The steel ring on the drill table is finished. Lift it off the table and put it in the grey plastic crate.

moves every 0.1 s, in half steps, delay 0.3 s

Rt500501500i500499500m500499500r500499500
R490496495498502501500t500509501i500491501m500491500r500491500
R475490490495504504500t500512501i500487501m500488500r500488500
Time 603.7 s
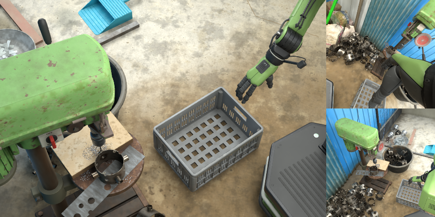C556 R579862511500600500415500448096t515488623i521606624m504606625r487607622e636781580

R456480479492508506500t500515501i500486501m500488500r500488500
R441472474491512508500t500513500i500488500m500488500r500488500
R430462467487514509500t500512500i500489500m500488500r500488500
R424454463483516511500t500512500i500489500m500488500r500488500
R419446461483518511500t500512500i500488500m500488500r500488500
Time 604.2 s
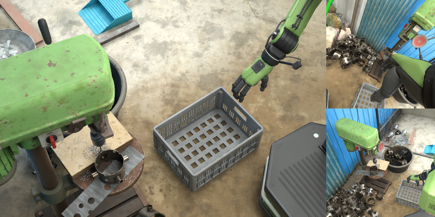C556 R572859508497600496412495452074t515502624i521590626m504593625r488593622e633782579

R421442462482518510500t500510500i500488500m500488500r500488500
R423438466481518511500t500509500i500494500m500489500r500489500
R425434467481518511500t500502500i500495500m500495500r500495500
R426432469482518513500t500503500m500496500r500497500
R426430471482518513500t500500499m500499500
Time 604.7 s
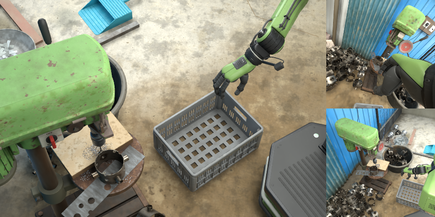C556 R551845498486597482407481468038t515520624i521572626m504574625r488574622e621786577

R427430473479518513500t500508498i500495498m500497499
R427430476479518513500t500502500i500499500m500499500
R426428481479518513500t500504500i500497500m500498500
R425426483479518513500t501509498i500495499m500497499
R425428485480518514500t500499501i500502500m500501500
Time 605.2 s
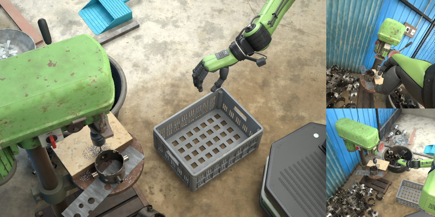C556 R531826490471590468406467490026t515526623i521566625m504568625r488569622e608788572

R424428488480516514500
R423428490479516513500
R421430494479516513500
R421430494479516513500t500499500
R418428493479516513500
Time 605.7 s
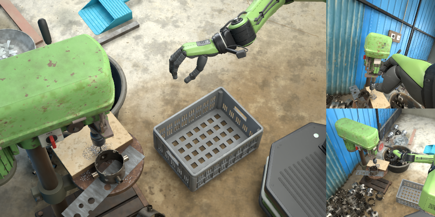C556 R513808486457580458410457510024t515528624i521567625m504568625r488569622e597791565

R421432494481514511500
R428440496482512510500
R442450497485508507500
R456460498488506505500
R473474499493504504500
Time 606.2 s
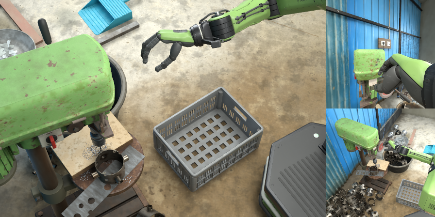C556 R491789484443566451418452531028t515525625i521568625m504568625r488569622e586796552

R489488499
hold
hold
hold
hold
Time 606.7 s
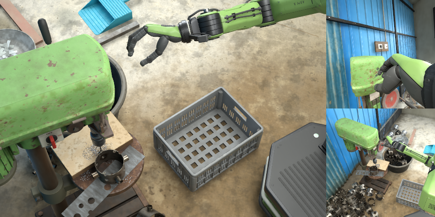C556 R481781483438559448422452540028t515525625i521568625m504568625r488569622e580797544

R500500500
R500504500
R500510500e501510502
R500516500e500518500
R500522500e500524500
R500528500e500530500
R502536499e500536500
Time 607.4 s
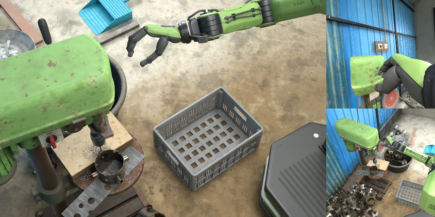C556 R481782483437559448422452540028t515525625i521568625m504568625r488569622e580797545

R502542499e501540502
R502546499e503542500
R500552500e503544500
R500552500e503546500
R500548500e500544500
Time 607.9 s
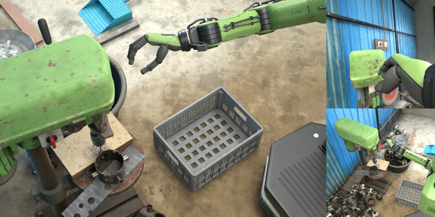C556 R481792483438559448422452540028t515525625i521568625m504568625r488569622e580806545

R502544499e500544500
R502546499e500544500
R502544499e500544500
R500546500e500544500
R500546500e500544500
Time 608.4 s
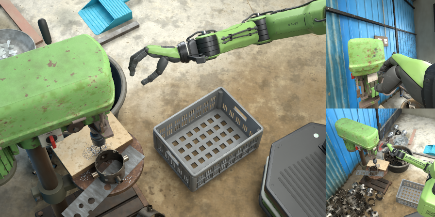C556 R481805483438559448422452539028t515525625i521568625m504568625r488569622e580819545

R500546500e500544500
R502546499e500544500
R502546499e502544499
R502546499e502544499
R500542500e500544500
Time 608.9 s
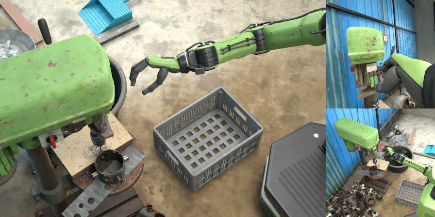C556 R481818483438559448422452539028t515525625i521568625m504568625r488569622e580831545

R500544500e500544500
R500546497e502544499
R500548497e502546499
R500546500e501544502
R500542500e501542502
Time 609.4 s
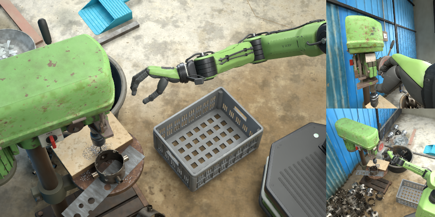C556 R481829483438559448422452539028t515525625i521568625m504568625r488569622e580844545

R500544500e500544500
R502544499e500544500
R502546499e501544502
R500548500e501544502
R500548500e501544502
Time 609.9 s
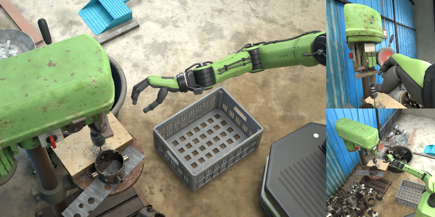C556 R481841483438559448422452539028t515525625i521568625m504568625r488569622e580856545

R500544500e500544500
R502544499e500544500
R502544499e500544500
R500546500e500544500
R500546500e500544500
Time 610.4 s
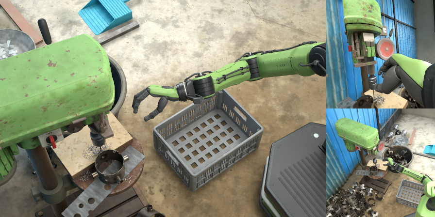C556 R481854483438559448422452539028t515525625i521568625m504568625r488569622e580869545

R500546500e500544500
R502546499e502544499
R502544499e500544500
R500542497e500544500
R499538498e499542498
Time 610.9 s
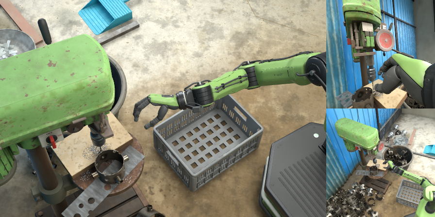C556 R481868483438559448422452539028t515525625i521568625m504568625r488569622e580881545

R500534500e497540500
R500526500e498532501
R500520500e500522500
R500514500e500514500
hold
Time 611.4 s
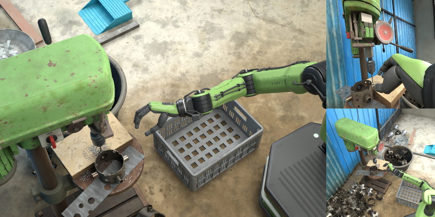C556 R481877483438559448422452540028t515525625i521568625m504568625r488569622e580893545

hold
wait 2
R499502498
R490504488
R479506473500498500500
R472510458502498499500
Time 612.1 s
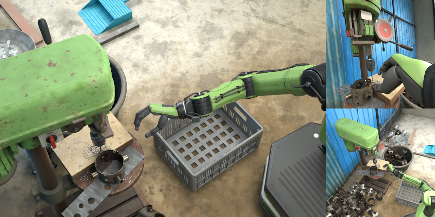C556 R481880483437558448422452540028t515525625i521568625m504568625r488569622e579896545

R464510449505496496500
R459512440509496495500
R461514439510494494500
R465518443513494494500
R468522451512492495500
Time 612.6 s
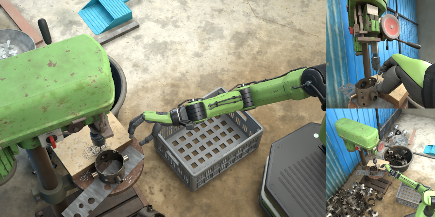C556 R475883475439560448421452538028t515525625i521568625m504568625r488569622e576901530

R473528460507494496500
R478534471503494497500
R485538479
R488536486500496500500
R494532490499498498500
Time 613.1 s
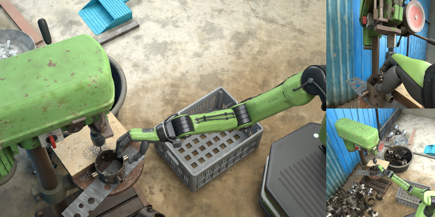C556 R466889460446568451416453528028t515525625i521568625m504568625r488569622e571900510

R498528494
R499520496
R497516497502500499500
hold
R500502500500500500500
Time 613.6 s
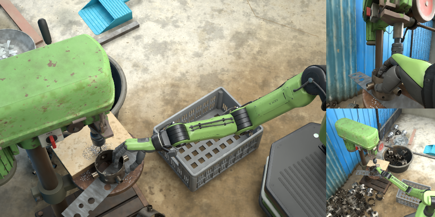C556 R463898456448569449415454525028t515525625i521568625m504568625r488569622e571901507

hold
hold
Rt500506500i500495500m500495500r500495500
hold
Rt500506500i500495500m500495500r500495500
Rt500505500i500495500m500495500r500494500
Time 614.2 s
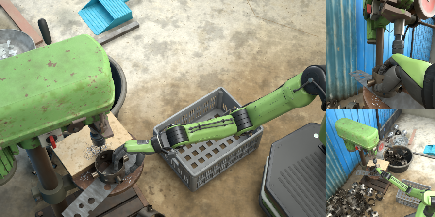C556 R463900456448569450414455525028t515526625i521568625m504568625r488569622e571901506

Rt500505500i500495500m500495500r500495500
Rt500505500i500495500m500495500r500494500
Rt500505500i500495500m500495500r500494500
Rt500505500i500495500m500495500r500500499
Rt500501500i500499500m500495500r500502500
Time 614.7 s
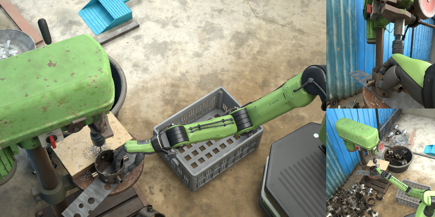C556 R463900456448569450414455525011t515534625i521561625m504560625r488560622e571901506

Ri500500499m500495500r500503500
Rt501517494i499490496m500497498r500499500
Rt503531486i499482493m500495496r500496499
Rt504539478i499476489m501492494r501494498
Rt503536480i499474488m501493496
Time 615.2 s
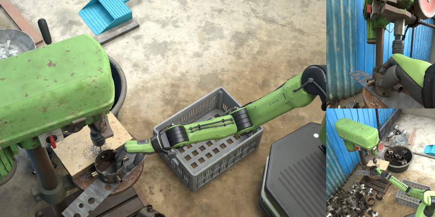C556 R463900456449569450414455525003t516537625i521558626m504552625r488559622e571901506

Rt502533481
Rt501532482i500473487m500492496
hold
hold
hold
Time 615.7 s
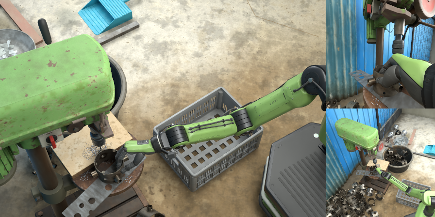C556 R463900456449569450414455525000t518544623i519557626m505551623r489554620e571901506

hold
Rt499532482r499500500
hold
hold
hold
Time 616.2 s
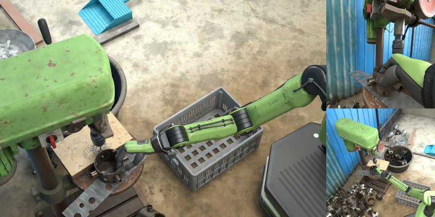C556 R463900456449569450414455525000t518543623i520557626m504550623r489554620e571901506

hold
hold
R506494500t498532482r500499500
R510486502
R515482505
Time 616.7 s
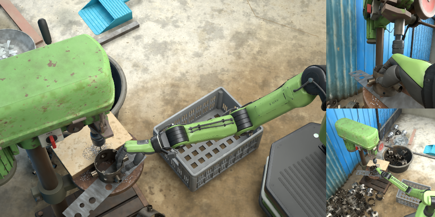C556 R463900456449570450414455525000t518543623i520557626m504550623r488555620e571901506

R522476507498500504500
R528474511t497531482m500492495r500498500
R534470513500500503500
R543470513497500505500
R550474515497498508500t496531482i499473486
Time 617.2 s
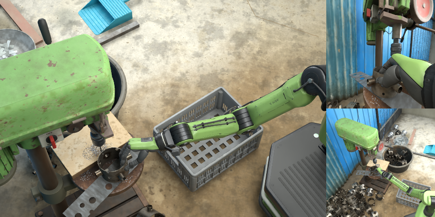C556 R467896457448569449415454525000t518543623i520557626m504550624r488554620e573902508

R558482516495496510500
R565486518492492512500
R566488522493488516500t495531482r500498500
R565490526494482521500
R559492526497478524500
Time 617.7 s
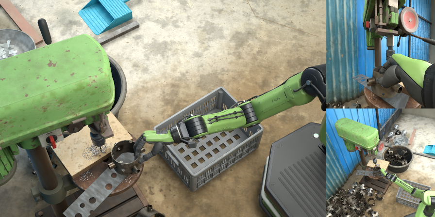C556 R480890461445564446417451526000t518543623i521557626m503550623r488553621e579906518

R552494524500474524500t494532482r501497499
R548496519500470521500
R547500515500468518500
R547504512503466516500t493532482m502493495
R549510511503464513500
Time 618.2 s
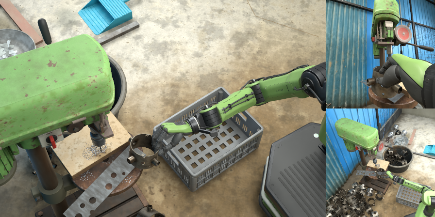C556 R496888467446551433424436512000t518543623i521557626m503549623r488552621e590905543

R552516511504464507500
R553522513504464505500
R554530517504464502500t492531482r500499500
R556538523502464499500
R557552533500468494500
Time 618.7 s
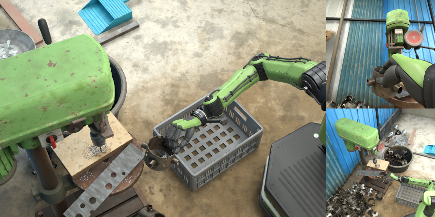C556 R511891470466548419431428487000t518543624i521557626m503549623r488552621e594891563

R553564541501474492500
R543576547498484488500
R531584552498496488500
R523588554501504489500
R520586554502510490500
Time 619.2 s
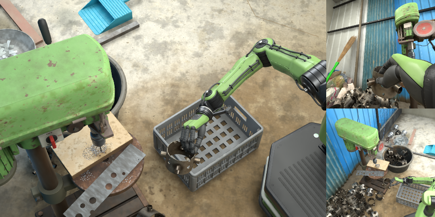C556 R527905478492549413435432467000t518543624i521557626m503550623r488552621e597881573

R515586555505510490500
R517582559506510492500
R516576565509510492500
R516568571512508495500
R516560578515506495500
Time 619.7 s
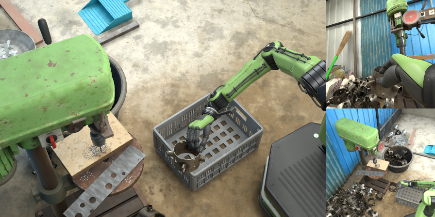C556 R533929493493552415426440470000t518543624i521557626m503550623r488552621e607886573

R515552585516504497500
R513540589516500497500
R509528587517496499500
R504514578517494499500
R502504567513494500500
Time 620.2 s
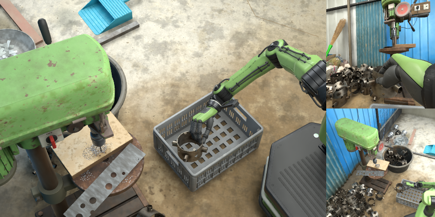C556 R537945512491561421421447468000t518543623i521557626m503550623r488552621e611885575

R499498551510494499500
R499496535508496501500
R500498518
Rt492531482i498472485r500497499
R498498501
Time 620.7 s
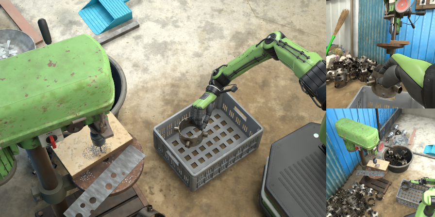C556 R538949533496572430422454457000t518543623i521557626m503550623r488552621e608878579

hold
hold
hold
hold
R499498498500498503500
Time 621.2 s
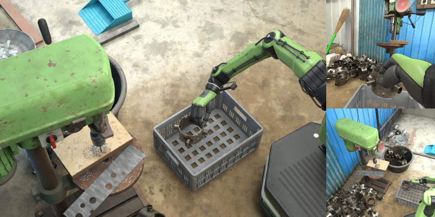C556 R538949535496572431422455457000t518543624i521557626m503550623r488551621e607877579

hold
hold
R500500500
hold
hold
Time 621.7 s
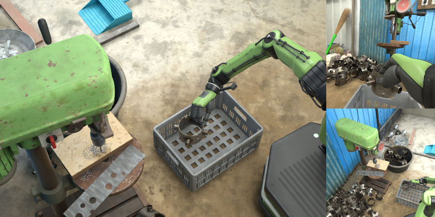C556 R538949535496572431423454456000t518543624i521557626m503550623r488551621e607877579

hold
hold
hold
hold
hold
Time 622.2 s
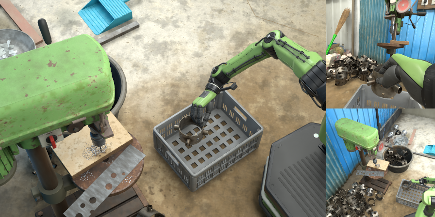C556 R538949535496572431423454456000t518543624i521557626m503550623r488551621e607877579

hold
hold
hold
hold
hold
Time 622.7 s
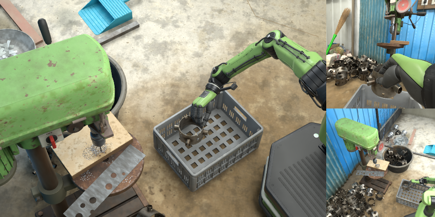C556 R538949535496572431423454456000t518543624i521557626m503550623r488551621e607877579

hold
hold
hold
hold
hold
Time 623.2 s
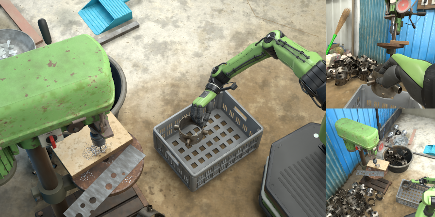C556 R538949535496572431423454456000t518543624i521557626m503550623r488551621e607877579

hold
hold
hold
hold
hold
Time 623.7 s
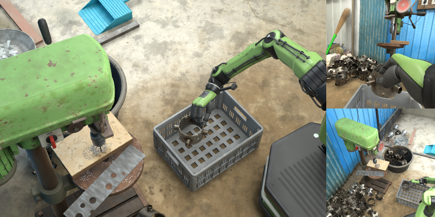C556 R538949535496572431423454456000t518543624i521557626m503550623r488551621e607877579

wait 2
R498514501500506500500
R500532503500514500500
R501550504503522500500
R501562504506526500500
R500572506507528499500
R501576504509530498500
R500576503510528497500
R500576503512526495500
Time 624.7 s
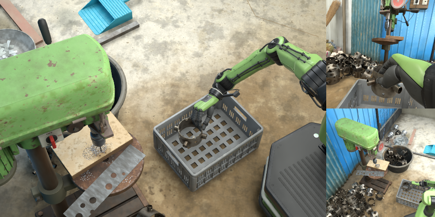C556 R538959536487574434416456467000t518543624i521557626m503550623r488551621e613884576

R500574503510526494500
R501572502510524494500
R500568500509520495500
R500566500507518496500
R501558502506516498500
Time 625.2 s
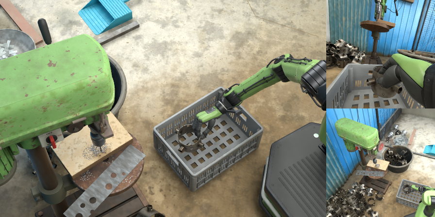C556 R538980537474580446408462487000t518542624i521557626m503550623r488551621e619898566

R501550502503512500500
R503540503501510502500
R504534502500508500500
R503526503502506499500
R503520503501504502500
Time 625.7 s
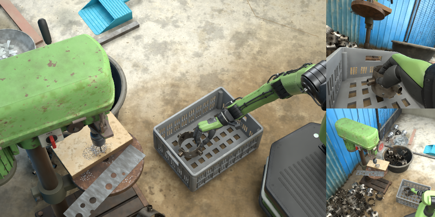C556 R539997537470584455406466500000t518542624i521557626m503550623r488551621e617908552

R504516505501504502500
R505514503
R504512502500502500500
R504508502500502500500
R503506503
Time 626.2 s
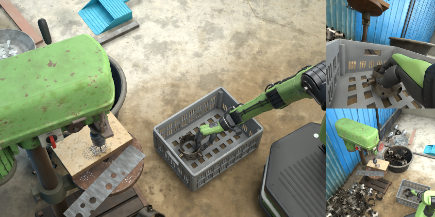C556 R540999538467584457406466506000t517542624i521557626m503550623r488551621e612912544

R501506502
R500504500500500500500
hold
R500500500t493532482i498474487r500496498
hold
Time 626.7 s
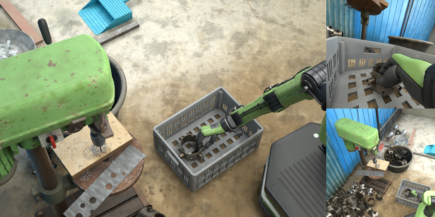C556 R541999538466584458406466507000t517542624i521556625m503551623r488552621e610913541

hold
hold
hold
hold
hold
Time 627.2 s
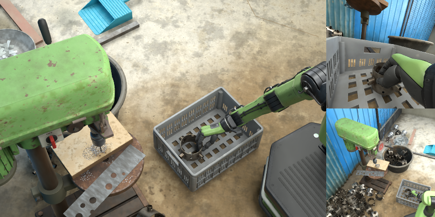C556 R541999538466584457406466507000t516542624i520556625m503551623r487552621e610914541

hold
Rt495531483i499475487m502492495
R500502500t496515494i500487495m501496498r500498499
Rt500499500i501500500m499500500r500501500
Rt500499500i500502500m499502500r500502500
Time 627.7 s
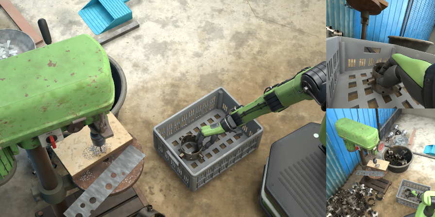C556 R541999538466584457406466507000t516542624i520556625m503551623r487552621e610914541

Rt499498500i499503500m499503500r500503500
Rt499498500i499504500m499504500r500504500
Rt499491500i500508500m499510501r500511500
Rt498486499i500509499m500513501r500511500
Rt499488500i501507500m501511502r500510500
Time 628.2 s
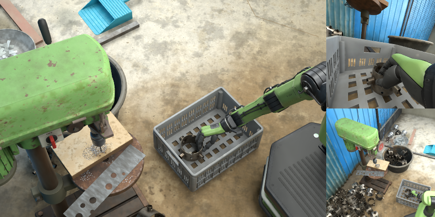C556 R541999538466584458406466507002t517539624i521558626m504552623r487554621e610914541

Rt499494500m501507501r500506500
hold
hold
hold
hold
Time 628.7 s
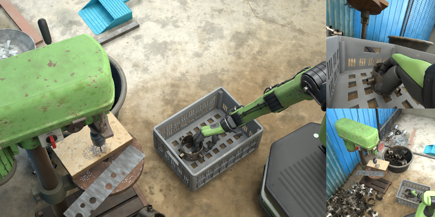C556 R541999538466584458406466507028t515525624i521568625m503567625r487567621e610914541

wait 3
R500498500502500499500
R500492500502498499500
R500486500501496502500
R500484500501494502500
R498476501500494500500
R498468501500492500500
R496454498500490500500
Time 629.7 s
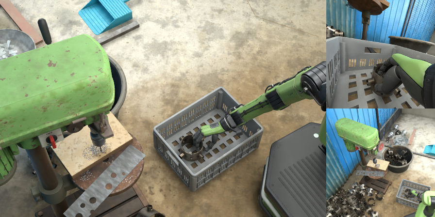C556 R541999538467584457406467506028t515525624i521568626m504568625r487568621e612913544

R489440496498486501500
R486422496495482504500
R486410496491478508500
R490404495488472510500
R495402494487470509500
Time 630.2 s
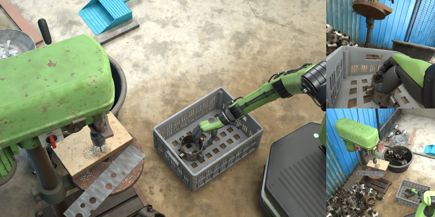C556 R540995538471584455406466497028t515525624i521568626m504568625r487568621e619907556

R498404494485468507500
R498408494485466507500
R498414494488468505500
R498424494490470503500
R499438493493476504500
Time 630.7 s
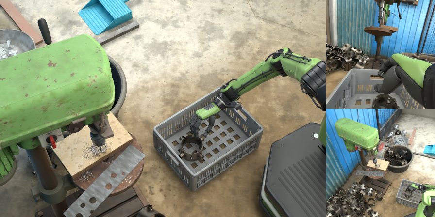C556 R538969536480577440412459476028t515525624i521568626m504568625r487568621e616891572

R499454496496482501500
R499472496497488500500
hold
R500498500
hold
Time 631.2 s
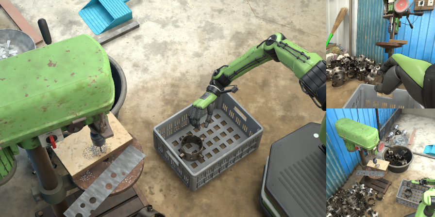C556 R538951534494572431422453459028t515525624i521568626m504568625r487568621e608879579

hold
hold
hold
hold
hold
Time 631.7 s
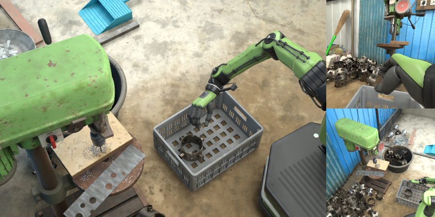C556 R538949534496571430423453457028t515525624i521568626m504568625r487568621e608878579

hold
hold
hold
hold
hold
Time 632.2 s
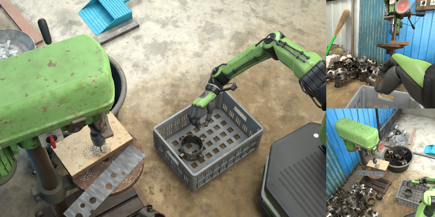C556 R538949534496571430423453457028t515525624i521568626m504568625r487568621e608878579

done
